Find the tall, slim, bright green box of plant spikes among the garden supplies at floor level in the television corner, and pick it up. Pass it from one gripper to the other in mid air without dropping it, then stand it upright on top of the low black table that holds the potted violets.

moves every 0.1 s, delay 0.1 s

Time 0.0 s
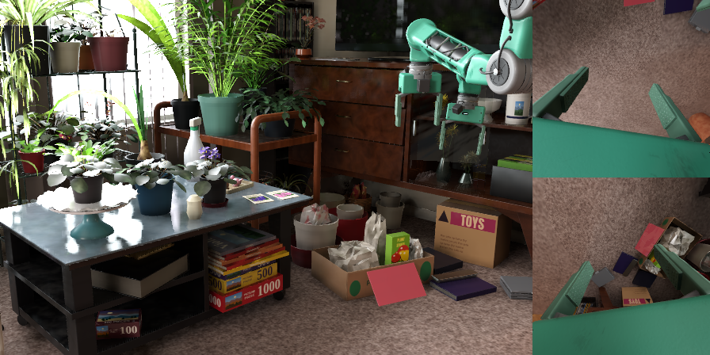C515 R659594706491599496409493542104e743516657 L614567671502600507600498503104e644523579

hold
B503502502
B511507507
B522514515
B533522522
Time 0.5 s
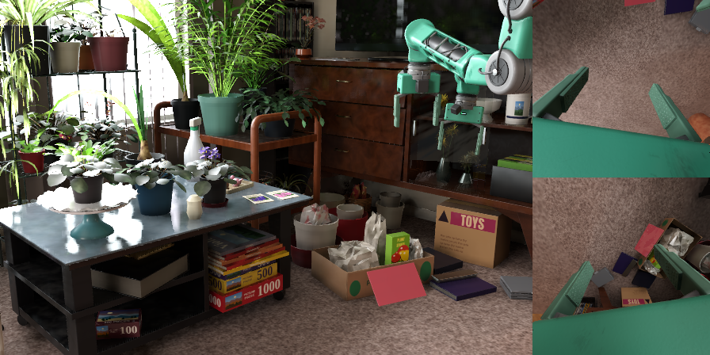C515 R656594706491600496409493541104e741516658 L612567671502600507600497505104e642523579

B542529529
B549534533
B553536536
B556538538
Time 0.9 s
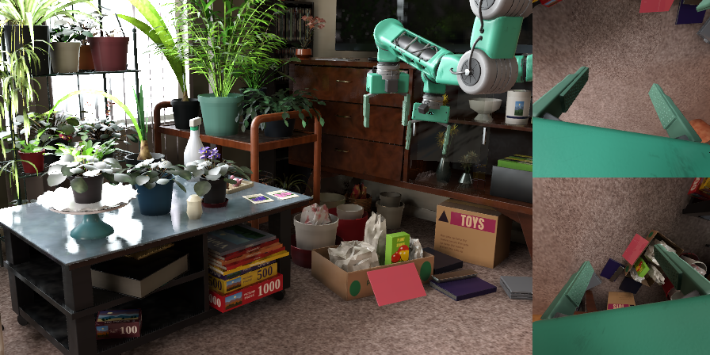C515 R623594708491599495405493532104e712516669 L583567668501600508599498514104e622523580

B555538539
B553537537
B548533533
B541528528
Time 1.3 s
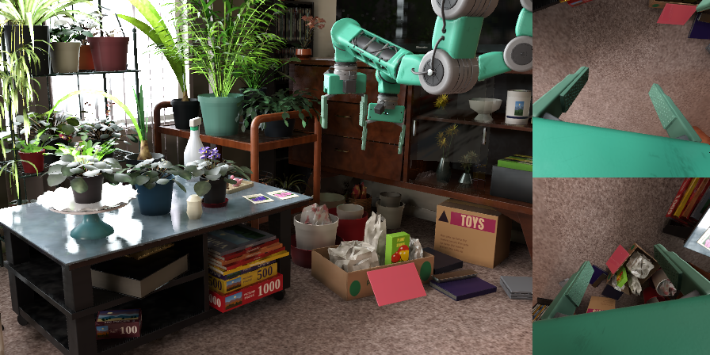C515 R592594707491599495403493522104e689516675 L556567663500600508597498524104e606523579

B531521522
B522515515
B510507507
hold
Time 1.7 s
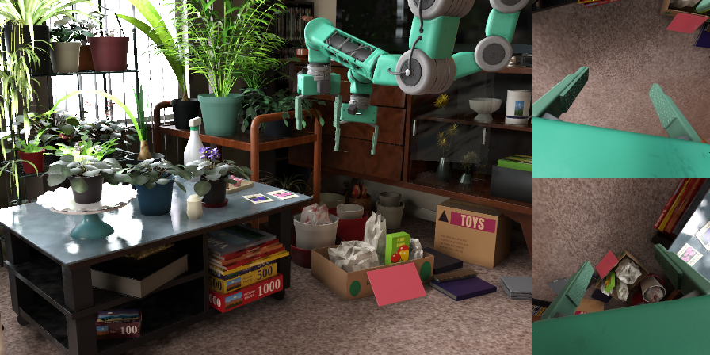C515 R573594705492599494402493517104e667516679 L539567659500600508596498529104e592523578

hold
hold
hold
hold
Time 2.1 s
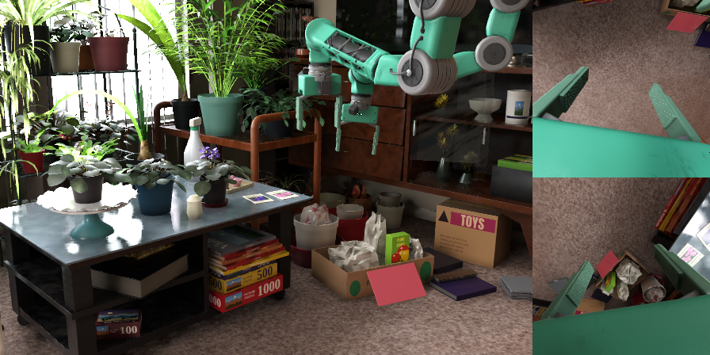C515 R574594705492599494402493517104e668516679 L540567659500600508596498529104e592523578

hold
hold
hold
hold
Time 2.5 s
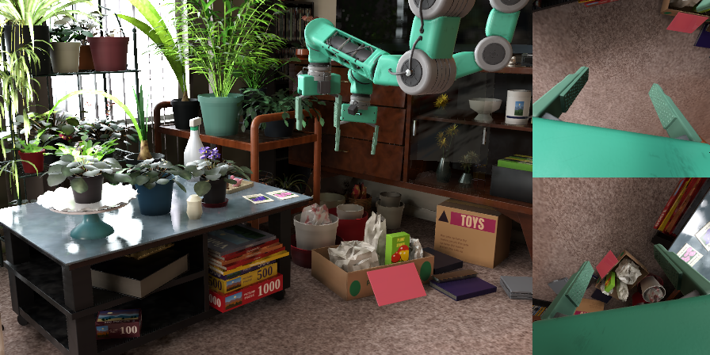C515 R574594705492599494402493517104e668516679 L540567659500600508596498529104e592523578

R500502500 L500502500
R500505500e500505500 L500505500e500505500
R500510500e500511500 L500510500e500511500
R500515500e500516500 L500515500e500516500
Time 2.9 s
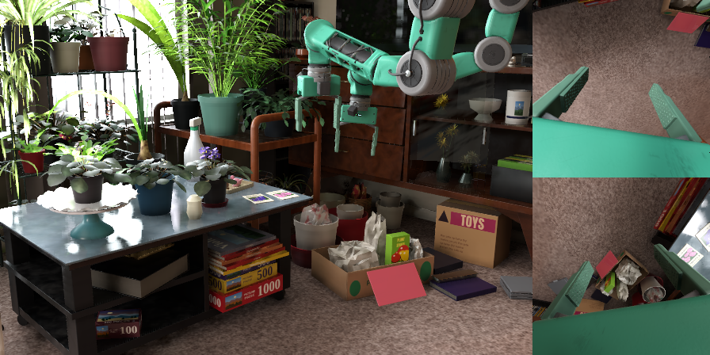C515 R574596705492599494402493517104e668517679 L540569659500600508596498529104e592525578

R500519500e500519500 L500519500e500519500
R500523500e500521500 L500523500e500521500
R500527500e500523500 L500527500e501523499
R500527500e500524500 L500527500e500523499
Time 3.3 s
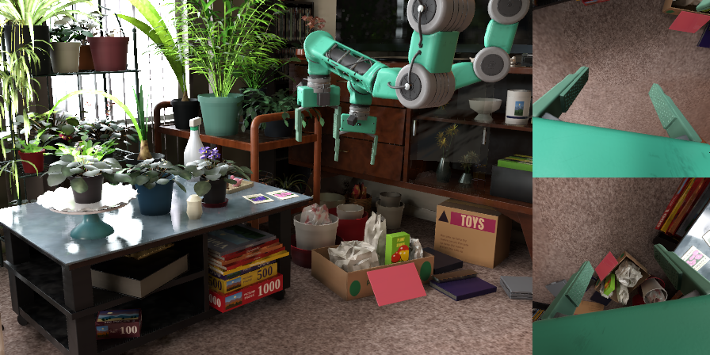C515 R574605705492599494402493517104e668525679 L540578659500600508596498529104e592533577

R500525500e500524500 L500526500e500523499
R500522500e500523500 L500523500e500523500
R500523500e500523500 L500522500e500523500
R500523500e500523500 L500522500e500523500
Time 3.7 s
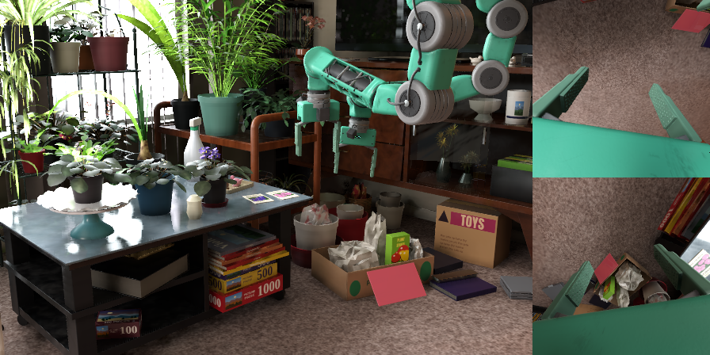C515 R574614705492599494402493517104e668535679 L540588659500600508596498529104e592542577

R500524500e500523500 L500523500e500523500
R500522500e500522500 L500523500e500523500
R501521500e501522500 L500521500e500523500
R500523500e500523500 L500523500e500523500
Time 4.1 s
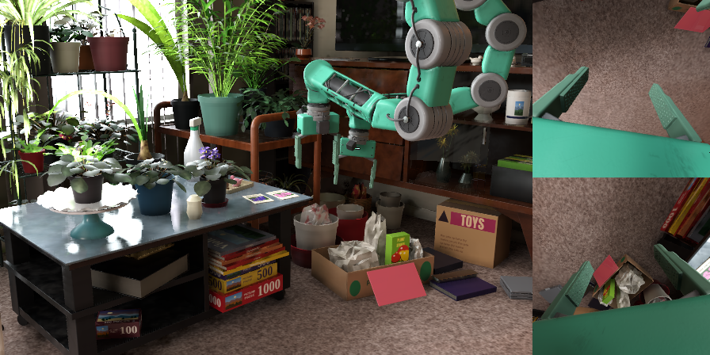C515 R574623705492599494402493517104e668544679 L540597659500600508596498529104e592551577

R500523500e500523500 L500522500e500523500
R500524500e500523500 L500524500e500523500
R500522500e500523500 L500522500e500523500
R500523500e500523500 L500524500e500523500
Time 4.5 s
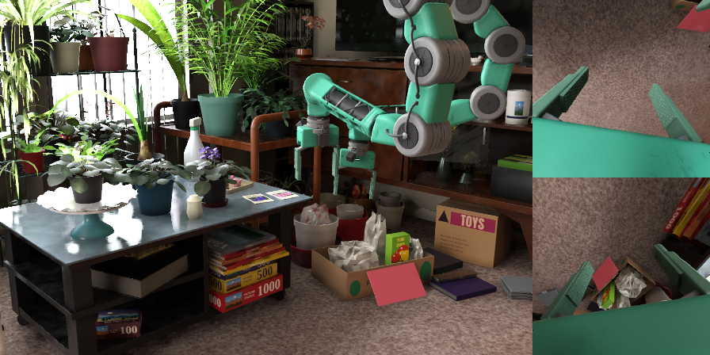C515 R574633705492599494402493517104e668553679 L540606659500600508596498529104e592560577

R500522500e500523500 L500522500e500523500
R500523500e500523500 L500523500e500523500
R500523500e500523500 L500523500e500523500
R500523500e500523500 L500523500e500523500
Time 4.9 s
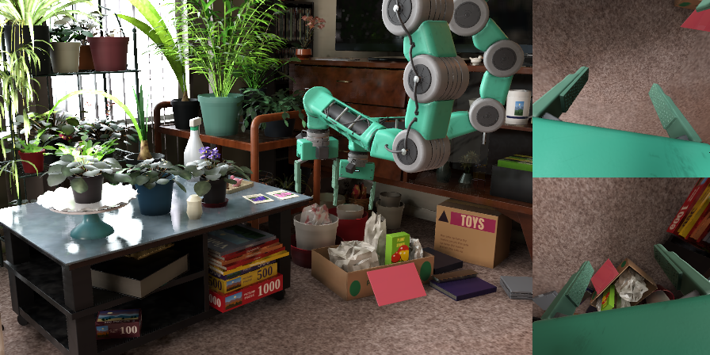C515 R574641705492599494402493517104e668562679 L540615659500600508596498529104e592569577

R500522500e500523500 L500523500e500523500
R500523500e500523500 L500523500e500523500
R500522500e500523500 L500522500e500523500
R500523500e500523500 L500522500e500523500
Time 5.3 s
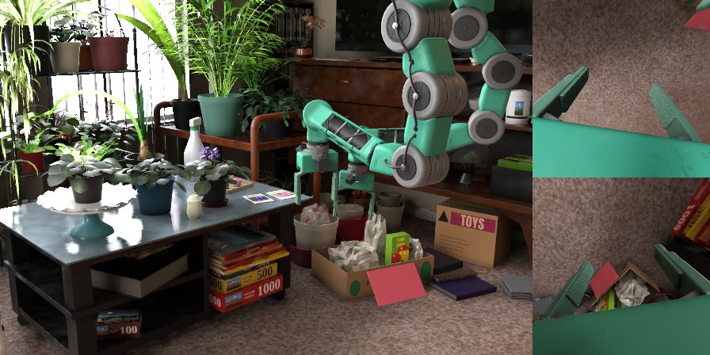C515 R574650705492599494402493517104e668571679 L540624659500600508596498529104e592578577

R500523500e500523500 L500523500e500523500
R500522500e500522500 L500523500e500523500
R500521500e500523500 L500522500e500523500
R500519500e501522500 L500518500e500523500
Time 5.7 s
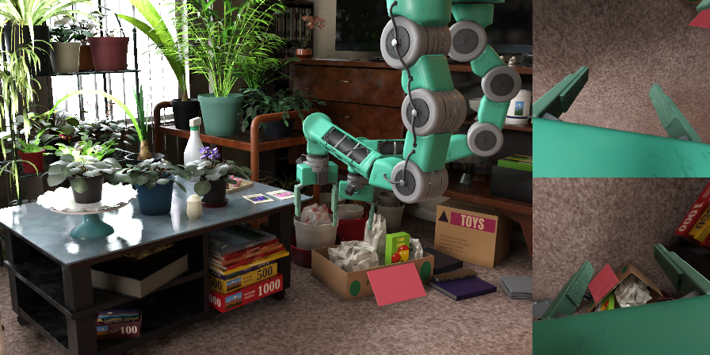C515 R574659705492599494402493517104e668580679 L540633659500600508596498529104e592587577

R500515500e501520500 L500514500e500520501
R500509500e501513500 L500509500e500513501
R500505500 L500505500
hold
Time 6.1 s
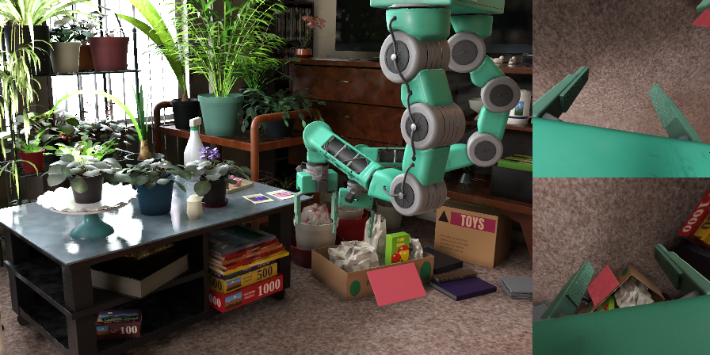C515 R574663705492599494402493517104e668586679 L540637659500600508596498529104e592593578

hold
hold
hold
R502501502500502500500
R504502504501504500500
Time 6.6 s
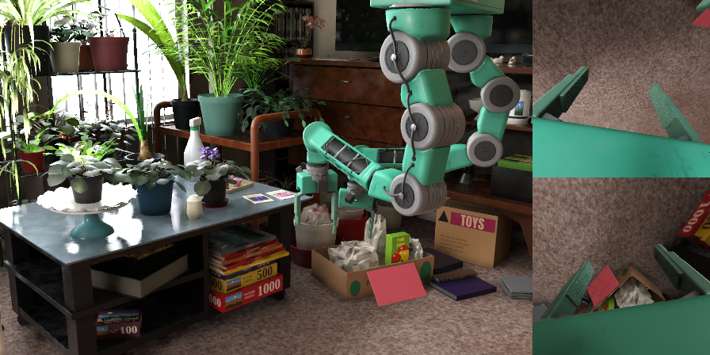C515 R574664705492599494402493518104e668585679 L540637659500600508596498529104e592593578

R507503508502508501500
R510504512503512501500
R514506516504516501500
R516506518504518502500
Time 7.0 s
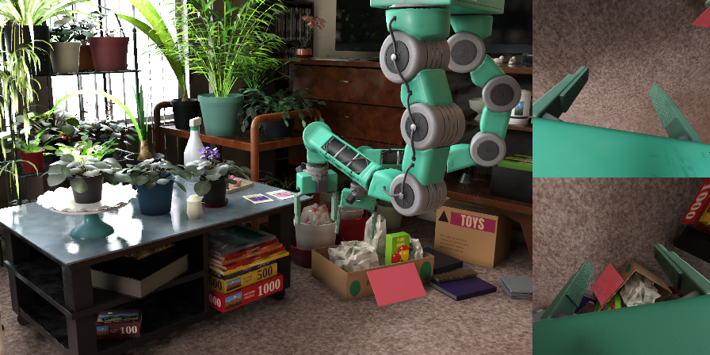C515 R578665709490600499406491532104e671585677 L540637659500600508596498529104e592593578

R518507520505519503500
R518507520505520503500
R518507520505520503500
R517507520504520504500
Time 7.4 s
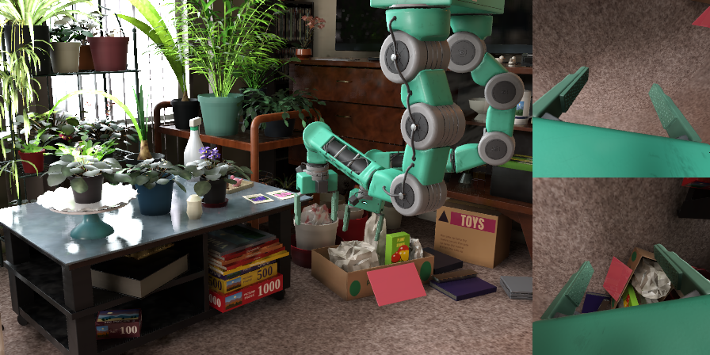C515 R585668717487599508418485555104e676583672 L540637659500600508596498529104e592593578

R517507520504520504500
R518507520504520505500
R518507520504519505500
R519506520504519506500
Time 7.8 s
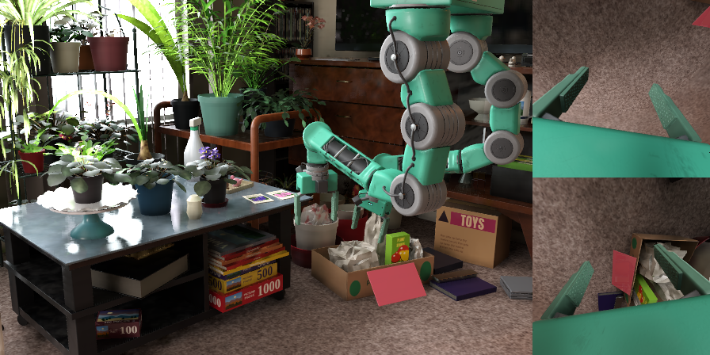C515 R592671725484597517437477574104e679581667 L540637659500600508596498529104e592593578

R517506520504519506500
R518507519504520506500
R518507520504519507500
R518506520503519507500
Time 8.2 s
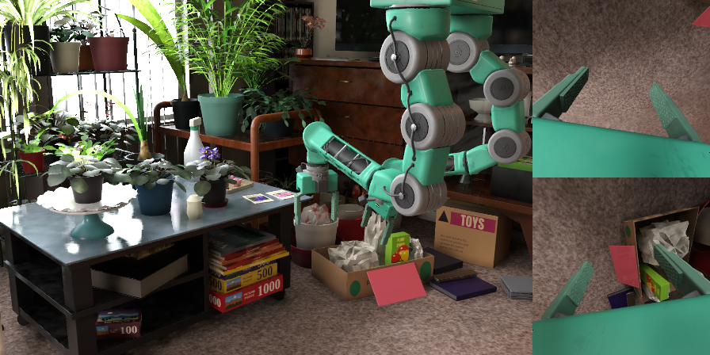C515 R599673733482595526461469587104e680580660 L540637659500600508596498529104e592593578

R518506520503519508500
R517506520503519508500
R518506520503518508500
R518506520503518509500
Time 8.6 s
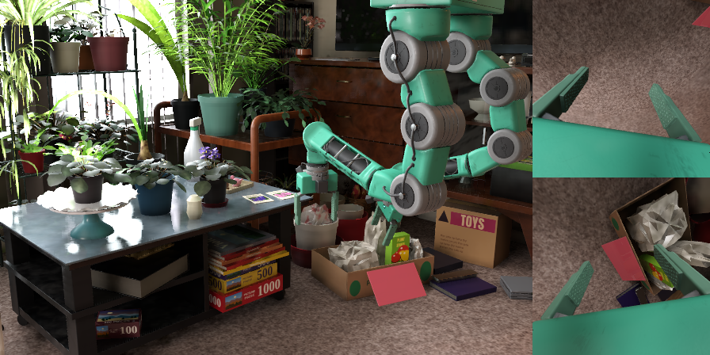C515 R606675741479592534488463592104e677579654 L540637659500600508596498529104e592593578

R518506520503518509500
R518506519502518510500
R518506520502518510500
R518506520502518511500
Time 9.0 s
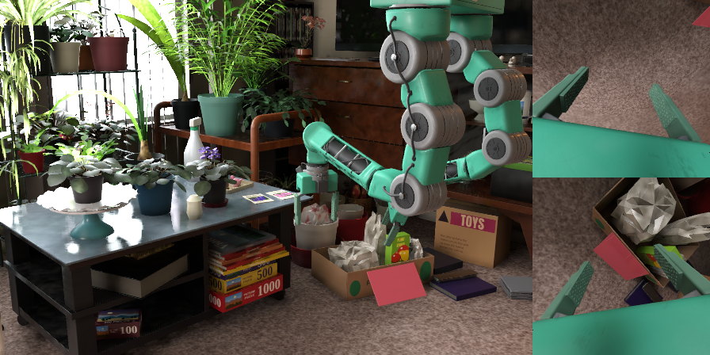C515 R613678748476588542516461591104e670579649 L540637659500600508596498529104e592593578

R518506520503518511500
R518505520502517511500
R518505520502517511500
R518506520502517512500
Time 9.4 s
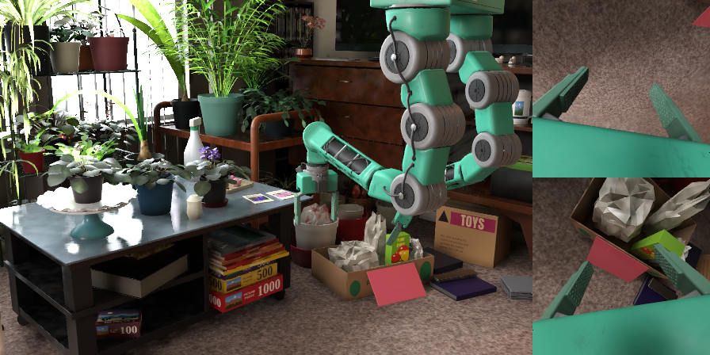C515 R620680756474583550542463583104e662581646 L540637659500600508596498529104e592593578

R518506520502517513500
R518506519501516513500
R518505520501515513500
R518506519501515513500
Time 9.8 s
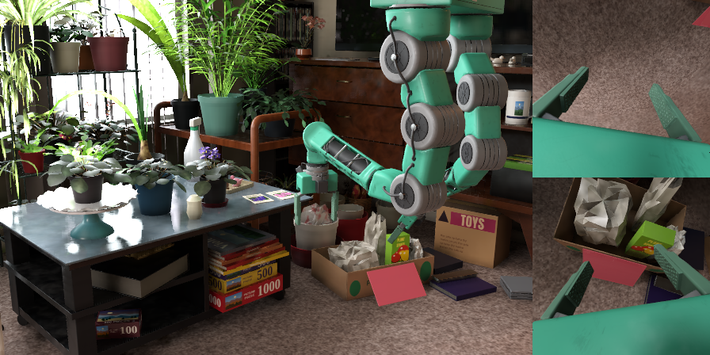C515 R627682763472578557563470572104e655582647 L540637659500600508596498529104e592593578

R518504520501516514500
R518505520501515514500
R518505520501514514500
R518505519501514514500
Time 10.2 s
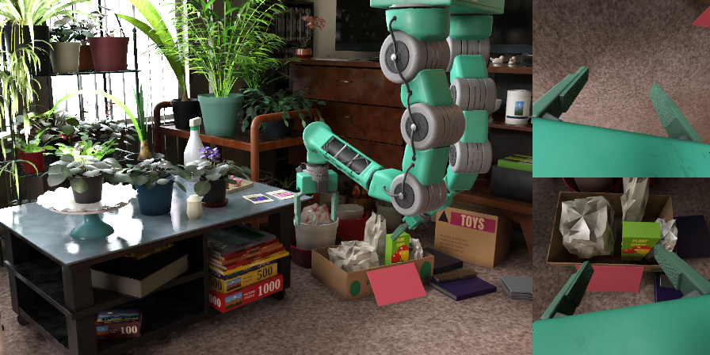C515 R635684772470570565582485555104e646587653 L540637659500600508596498529104e592593578

R516504517501512513500
R513504514500510511500
R509503510500507508500
R506502506500505505500
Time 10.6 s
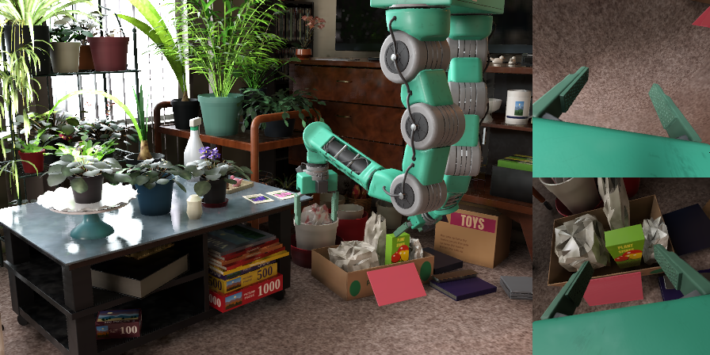C515 R640686777469565569591498542104e644589658 L540637659500600508596498529104e592593578

hold
hold
hold
R499503503
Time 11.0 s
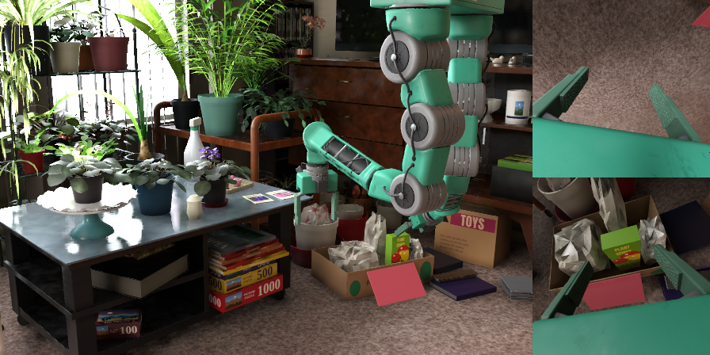C515 R641686778469564570591500540104e644589659 L540637659500600508596498529104e592593578

R497507508
R494513517500501500500
R492517524
R490522529500501500500
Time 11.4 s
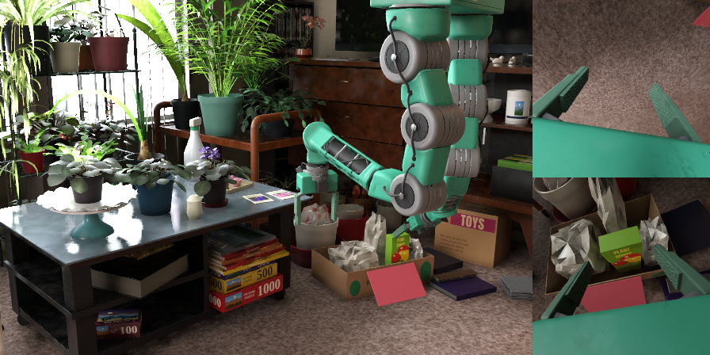C515 R639691784470564570592500540104e646592665 L540637659500600508596498529104e592593578

R489525529
R490522525
R492517518500500500477
R494513512
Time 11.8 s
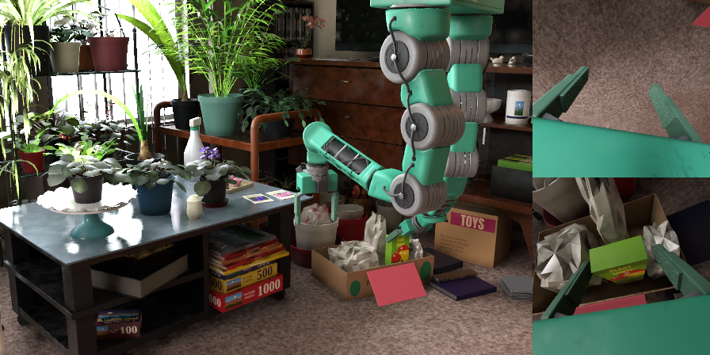C515 R635698793470564571592500539104e649595676 L540637659500600508596498529104e592593578

R496510508
hold
hold
hold
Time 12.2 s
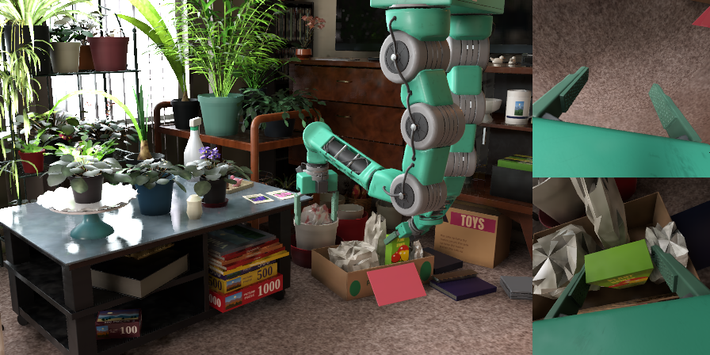C515 R634701796470564571592500539091e649595683 L540637659500600508596498529104e592593578

hold
hold
hold
R501501500499501500494
hold
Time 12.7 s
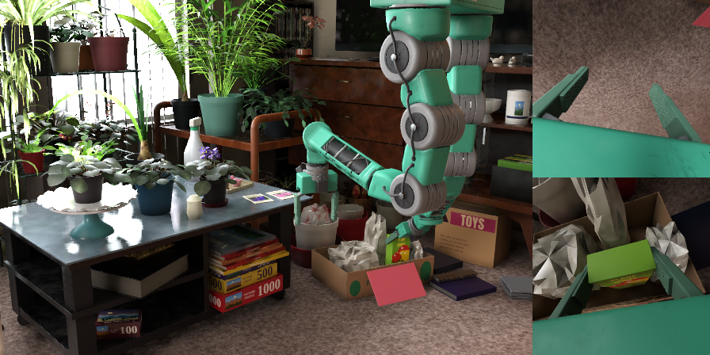C515 R634701796470564571592500539085e649595683 L540637659500600508596498529104e592593578

hold
hold
hold
hold
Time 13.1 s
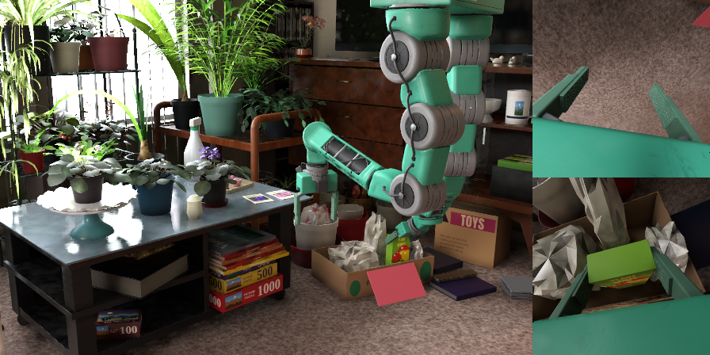C515 R634701796470564571592500538085e649595683 L540637659500600508596498529104e592593578

Re500501500 Le501493499
hold
Re500501500 Le501488498
Re500502500 Le501488498
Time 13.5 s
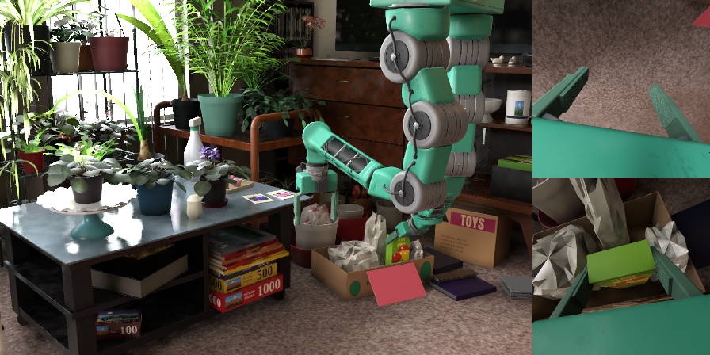C515 R634701796470564571592500539085e649596683 L540637659500600508596498529104e592590577

Re500502500 Le501486498
Re500502500 Le501487498
Le501488498
R500497499 L499501499501500501500
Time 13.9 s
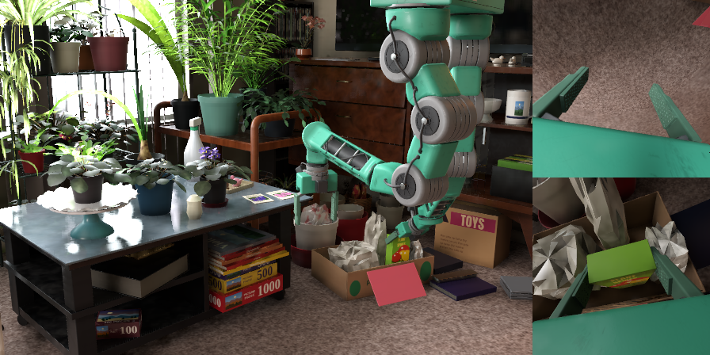C515 R634701796470564570592500538085e649596682 L540637659500600507596498529104e593585577

R500491500 L496502499501501503500
R500480501 L492505498502502506500
R500469502 L488506498504503510500
R500458501 L484509497505504514500
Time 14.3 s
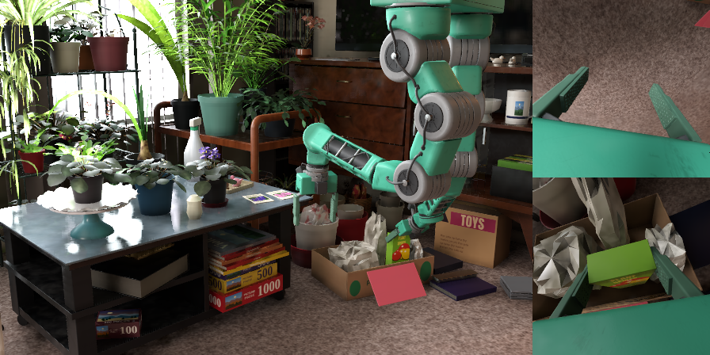C515 R634697796471565570592500538085e649595678 L538638659495599509596502527104e595585574

R501448501 L481511495506504517500
R501443500 L478512496506505518500
R500440501 L477511496507505519500
R499440502 L477510497507505519500
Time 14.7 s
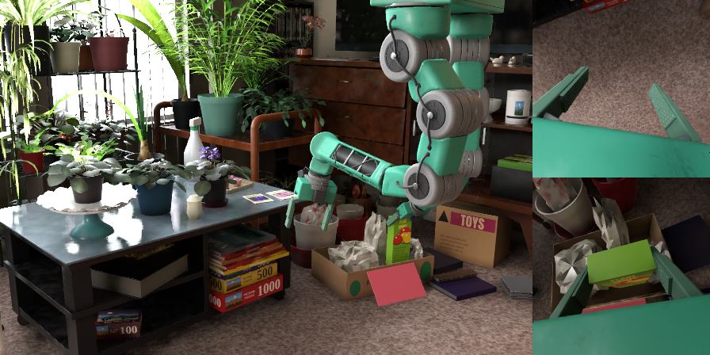C515 R634677796471565570592500538085e648592666 L530642657474595518595522522104e600585566

R499439502 L478509496507505519500
R497441499501498500500 L478509496507505519500
R494441496501496500500 L478508496507504519500
R487444489501492500500 L479507496507504519500
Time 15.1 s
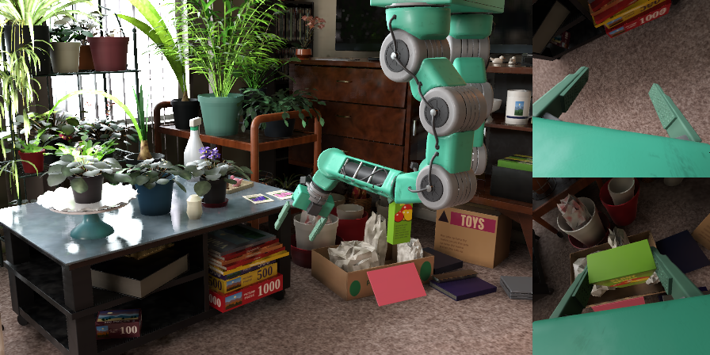C515 R634654795470565570592500540085e648588659 L522646656453584529588543519104e605583559

R479448482500489501500 L479506497507505519500
R471458474500484501500 L479505497508505519500
R466466468500481501500 L480504497509505519500
R464476465500479501500 L482502498510505518500
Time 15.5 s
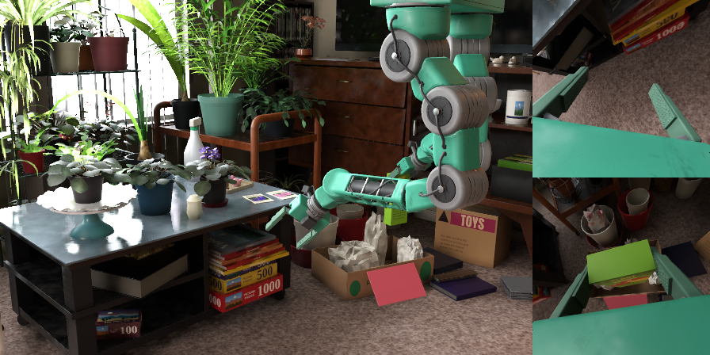C515 R625635787459565564584500554084e649584652 L513648654436566539576562520104e609583556

R463482464501479501500 L483500499510506517500
R464487464501479501500 L486497502512508514500
R464490464500479500500 L488494503513509512500
R471492471500483501500 L492493502511508509500
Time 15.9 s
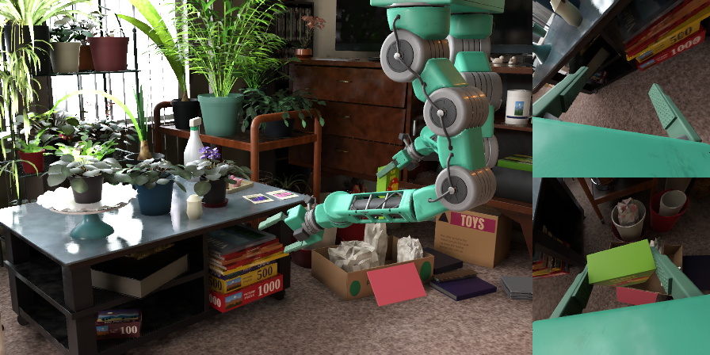C515 R612628773443565551567500574084e651580646 L507648655429545554564573523104e614583559

R480495481500488501500 L496494502508505505500
R487497487500491501500 L499493503505505502500
R488497489500493500500 L499491503505505501500
R489497489500493500500 L498490503505505501500
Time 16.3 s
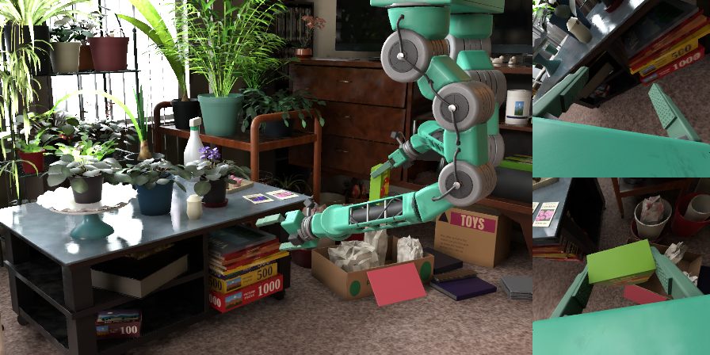C515 R604626765436565541554500584084e653580645 L506646655430534563561575527104e614577564

R489497489500494501500 L498491503505505500500
R488496487500493501500 L500490505504506500500e501496508
R484495483500490500500 L502487507504508497500e506499506
R480494478501488500500 L504484508503509495500e508501506
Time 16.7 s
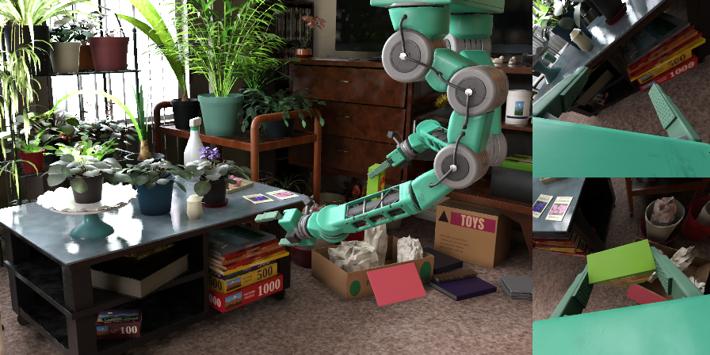C515 R599625761432564535546500589084e655580645 L506642657435530570563573526104e614573567

R477493474500486500500 L506482509502510492500e506499507
R473492469500483501500 L508481510500512489500e505498507
R470490465500481501500 L510479510498514486500e503499508
R468490463500479500500 L511479510495514485500e499499509
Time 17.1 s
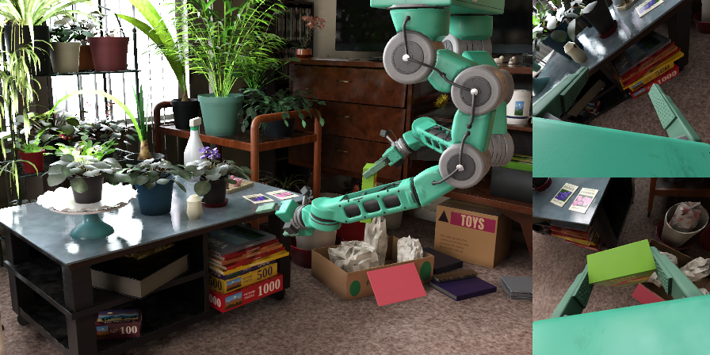C515 R591623752427565523531500595084e659579645 L508636660448534578572566520104e616573569

R468490463500479500500e510501508 L512480509494513486500e494498508
R468490463500479500500e516505516 L513480509494513486500e490500508
R469490462500480501500 L514480509494514486500e486504509
R469490462500480500500 L514480508494514486500e483507510
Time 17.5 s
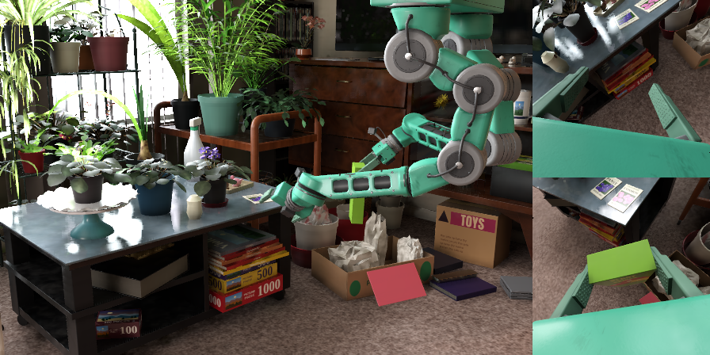C515 R577619735424565500500500600084e667580650 L514627664473549583587550499104e613573573

R469489462500479501500 L513479508494514486500e479508511
R469490463500479500500 L514479508495514486500e476508512
R469489463499479501500 L514478509496515486500e472508512
R470489463499480500500 L515478508496515485500e470507513
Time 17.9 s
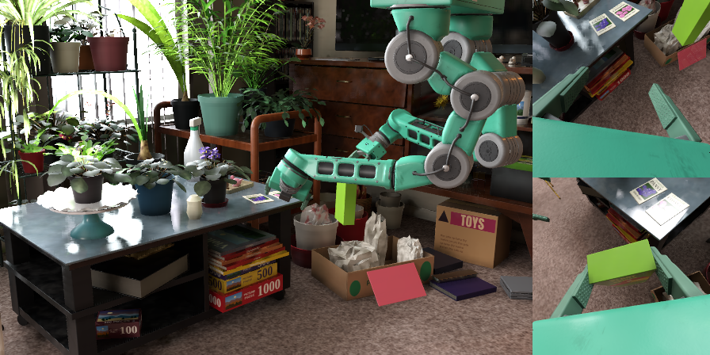C515 R565615720427565479472499596084e670583660 L519619666498559581592532479104e605576577

R471490463500479501500 L514478508496515485500e468502514
R471490463500479501500 L514477507497515486500
R471490463500479501500 L514477507498515487500
R471489463500480500500 L513481506499513488500
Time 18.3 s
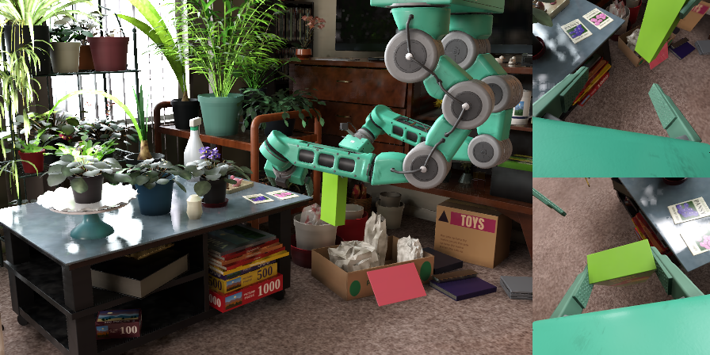C515 R554611705435564459447500585084e665585672 L524611668525561575591513460104e593575582

R471489464500480500500 L510484505499510490500
R472489465500480500500 L507488503500507492500
R474490466499480500500 L505492502500505495500
R477491470500483500500
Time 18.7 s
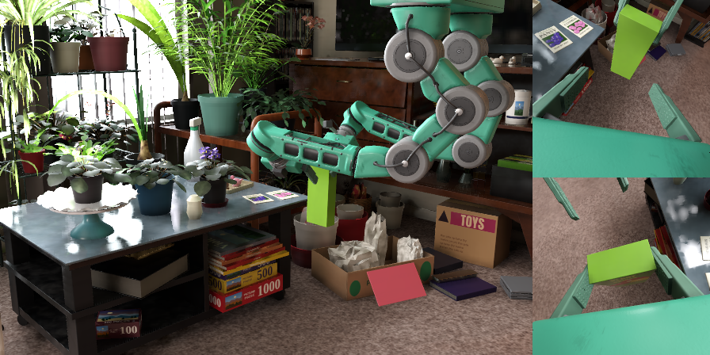C515 R543607691449565444426500567084e654587682 L528605670541558570586501449104e587573585

R481493476500486500500 L501499501
R487495484500491501500
R493496490499494501500
R497498496
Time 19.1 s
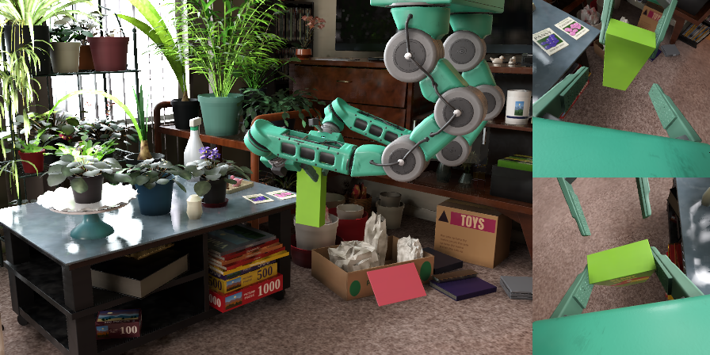C515 R536605683459564436416500554084e647587686 L528605670543558569585500447104e586573585

hold
hold
L502503503
L505507507
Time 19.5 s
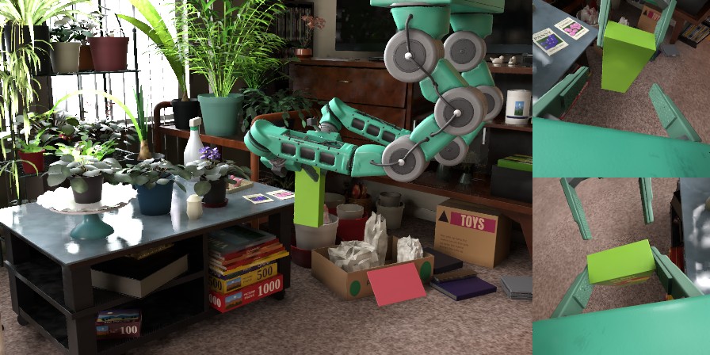C515 R536605682460564434414500552084e645586687 L528605670543558570585500447104e586573585

L510514514500499500500
L513519521
L516524527
L517524529
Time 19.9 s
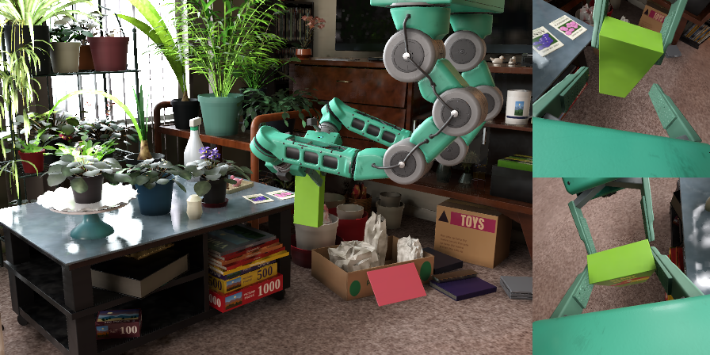C515 R536605682460564434414500552084e645586687 L533611676543558570585500448104e587575585

L515521525
L511516520500499501477
L507511514
L505508509
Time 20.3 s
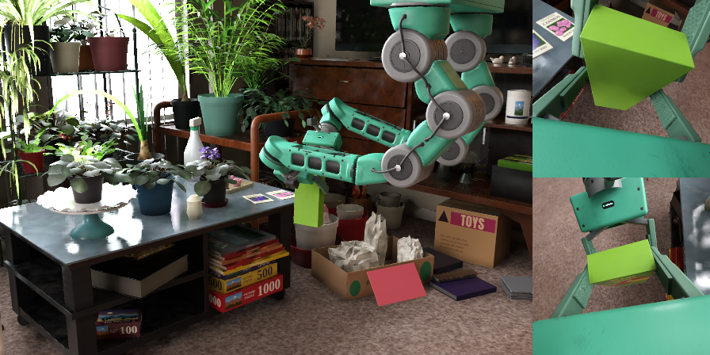C515 R536605682460564434414500552084e645586687 L538619686542558570586500448104e587577585

L503504505
hold
hold
hold
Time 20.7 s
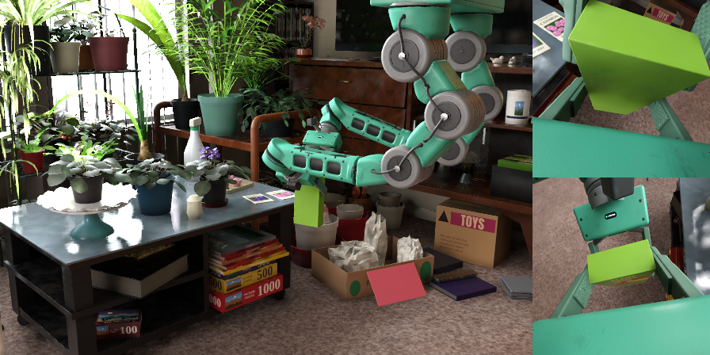C515 R536605682460564434414500552084e645586687 L539620688542558570586501449084e587578585

hold
L500500500500500500496
hold
hold
R500500500500500500520
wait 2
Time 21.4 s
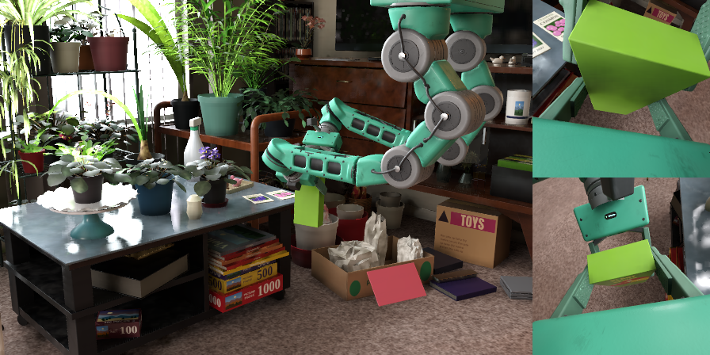C515 R536605682460564434414500552084e645586687 L539620688542558570586501449084e587578585

hold
hold
hold
hold
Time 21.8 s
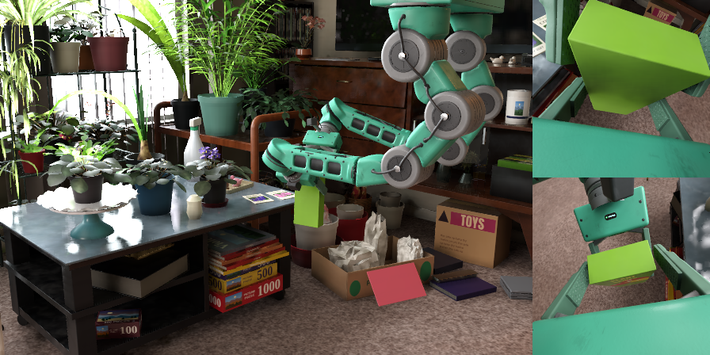C515 R536605682460564434414500552104e645586687 L539620687542558570586501449084e587578585

hold
R501499502 L498499497
R503497505501500499500 L496498493
R506494511 L490496485
R510491518502500499500 L483493476500499499500
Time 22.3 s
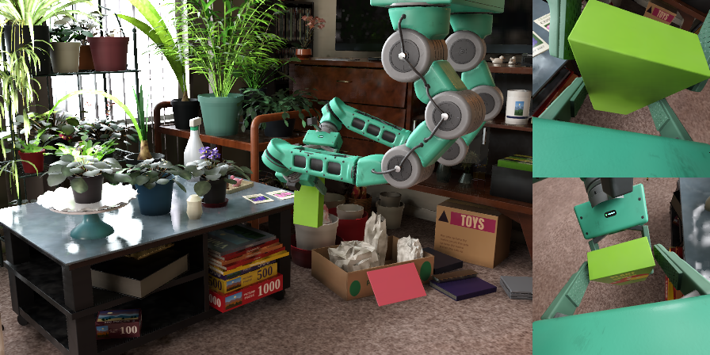C515 R536604683460565435414500552104e645586687 L538620686542558570586501449084e587577585

R515488525502500499500 L472491470500495499500
R519484531503500498500 L461489468500491500500
R520483532503500498500 L452489471500486500500
R517484530 L447489477500482500500
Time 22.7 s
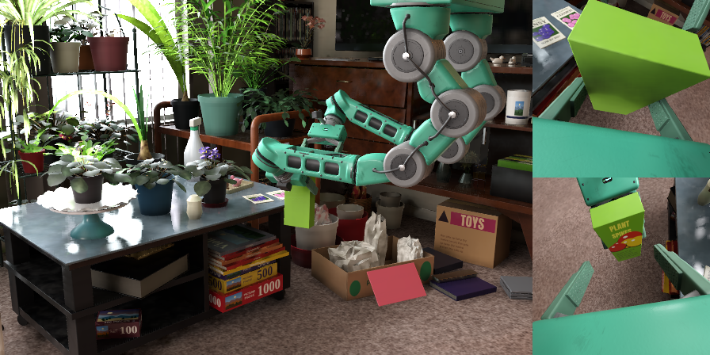C515 R543599693461567437415499552104e645584688 L526616674536558573590500456084e587576585

R513488523502500499500 L445490482500479500500
R509492516 L445491484500479500500
R505496508501500499500 L446491483500479500500
R502499503 L446491483500478500500
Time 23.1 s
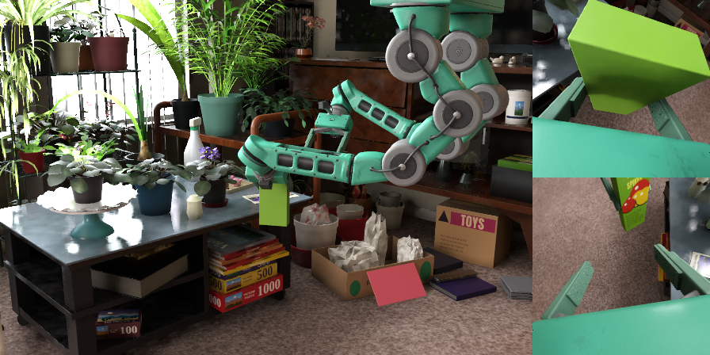C515 R548594702462569439415499552104e644582689 L505613667516557580598499481084e584576586

L445490483500478501500
L445490483500478501500
L443491484500479500500
L441491486500479500500
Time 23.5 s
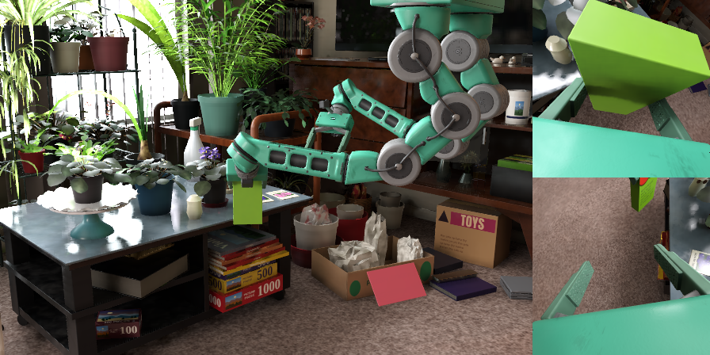C515 R548594702462569439415499552104e644582689 L484609660492557582600500510084e580576586

L437491491500479500500
L435491497500479501500
L435492504500481501500
Re500494500 L436494511500484501500
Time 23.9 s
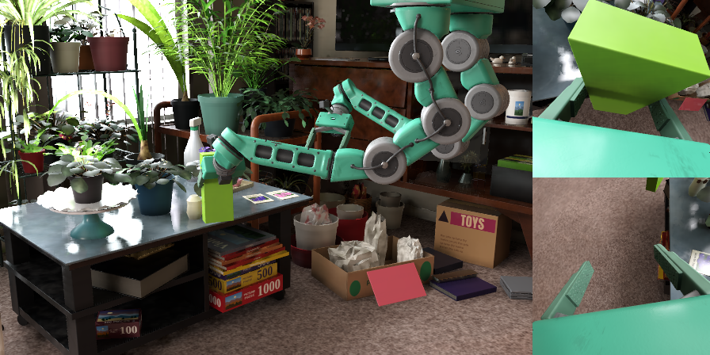C515 R548594702462569439415499552104e644582689 L460606657471557577593499536084e569575589

L439495518500487501500
L443498525500489501500
L454506525500492501500
L469517519500495500500
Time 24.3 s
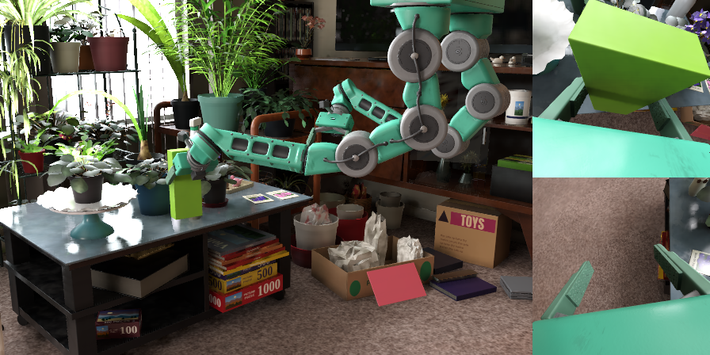C515 R548594702462569439415499552104e645581688 L437606665459557571586499551084e553570595

L484523510
L495521504
L499515501
L500512500
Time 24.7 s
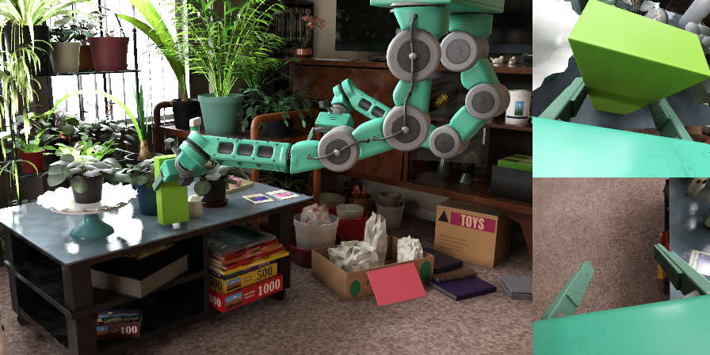C515 R548594702462569439415499552104e645581688 L431613669457557570585499553084e549570597

L499507501
hold
L501503500500500500500
L501503500
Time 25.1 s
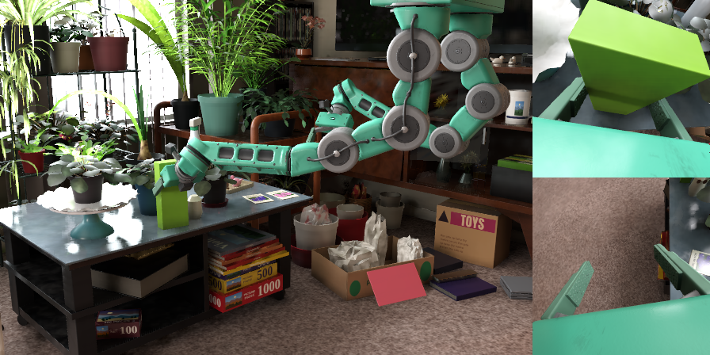C515 R548594702462569439415499552104e644581689 L431615669456557570585500553084e549570597

hold
L500503500499500499520
hold
hold
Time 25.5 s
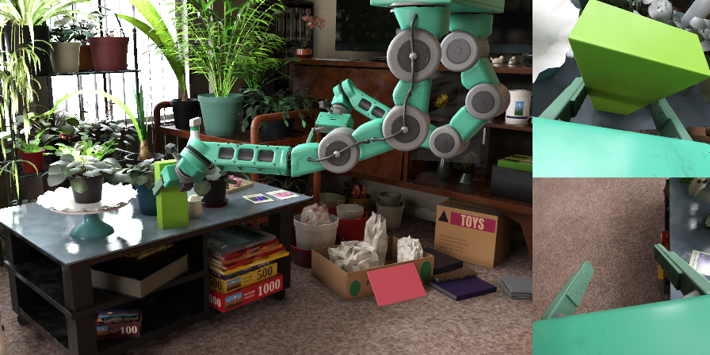C515 R548594702462569439415499552104e645581689 L431615669456557570585500553084e549570597

L501503500500500500500
hold
hold
hold
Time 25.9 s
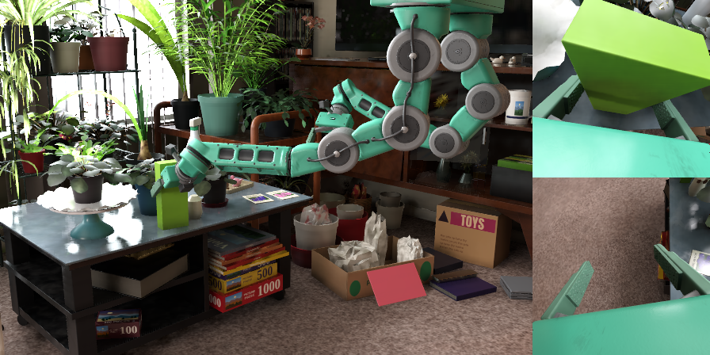C515 R548594702462569439415499552104e644581689 L431616669456557570585500553104e549571597

hold
L500500499
L503498496
L506496491
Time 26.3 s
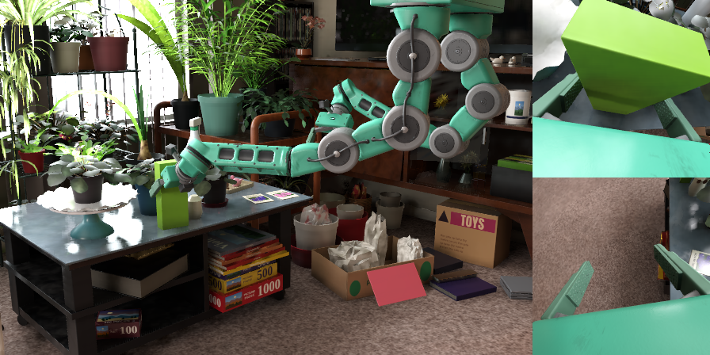C515 R548594702462569439415499552104e644581689 L431616669456557570585500553104e549571597

L511492483499500499500
L516489475498500498500
L521485466497500498500
L525483460497500498500
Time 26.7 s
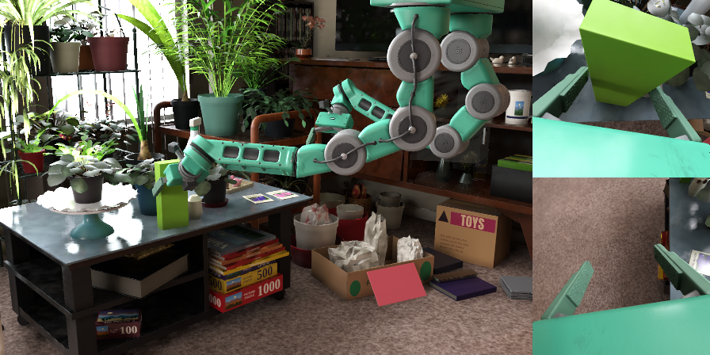C515 R548594702462569439415499552104e644581689 L436613661457559568585500553104e556572593

L525482461
L522484466498500499500
L515489476498501499500
L509493485
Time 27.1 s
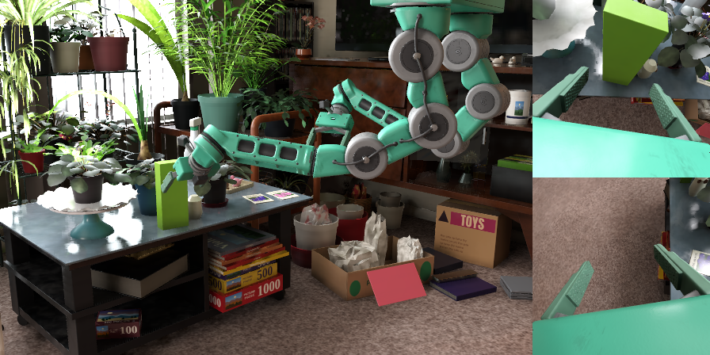C515 R548594702462569439415499552104e644581689 L445606646458562566584500554104e566573588

L504497494
hold
hold
hold
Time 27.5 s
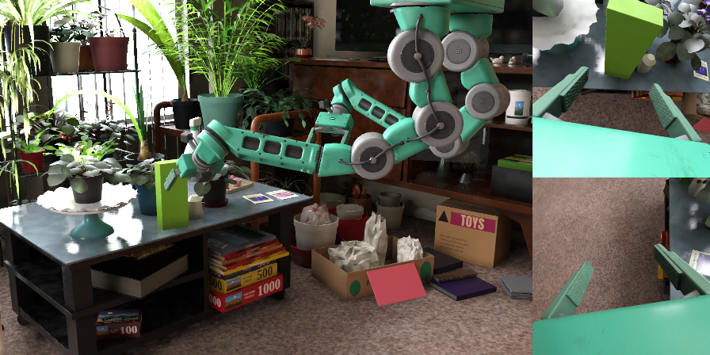C515 R548594702462569439415499552104e644581689 L447605644458562566585500553104e566572588

hold
hold
hold
hold
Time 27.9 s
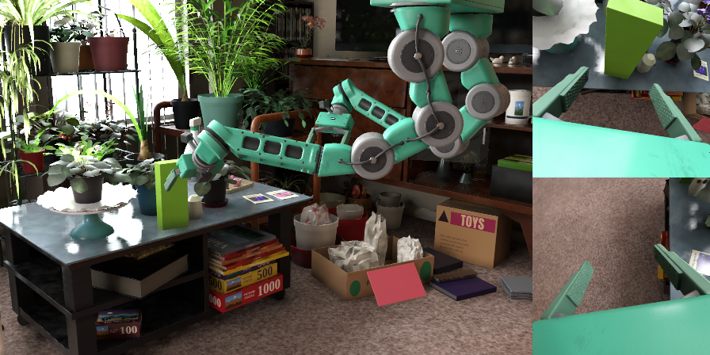C515 R548594702462569439415499552104e644581689 L447605644459562566585500553104e566572588

hold
hold
hold
hold
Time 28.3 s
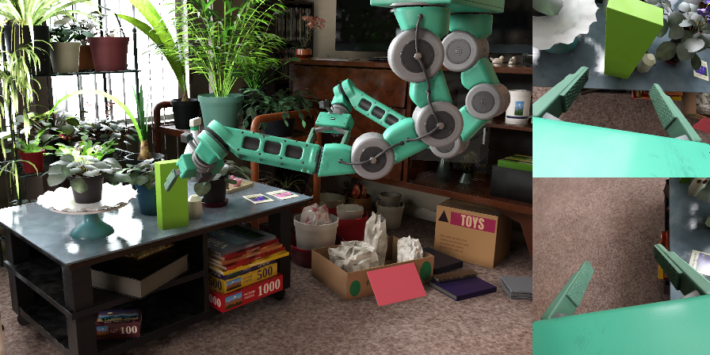C515 R548594702462569439415499552104e644581689 L447605644459562566585500553104e566572588

done
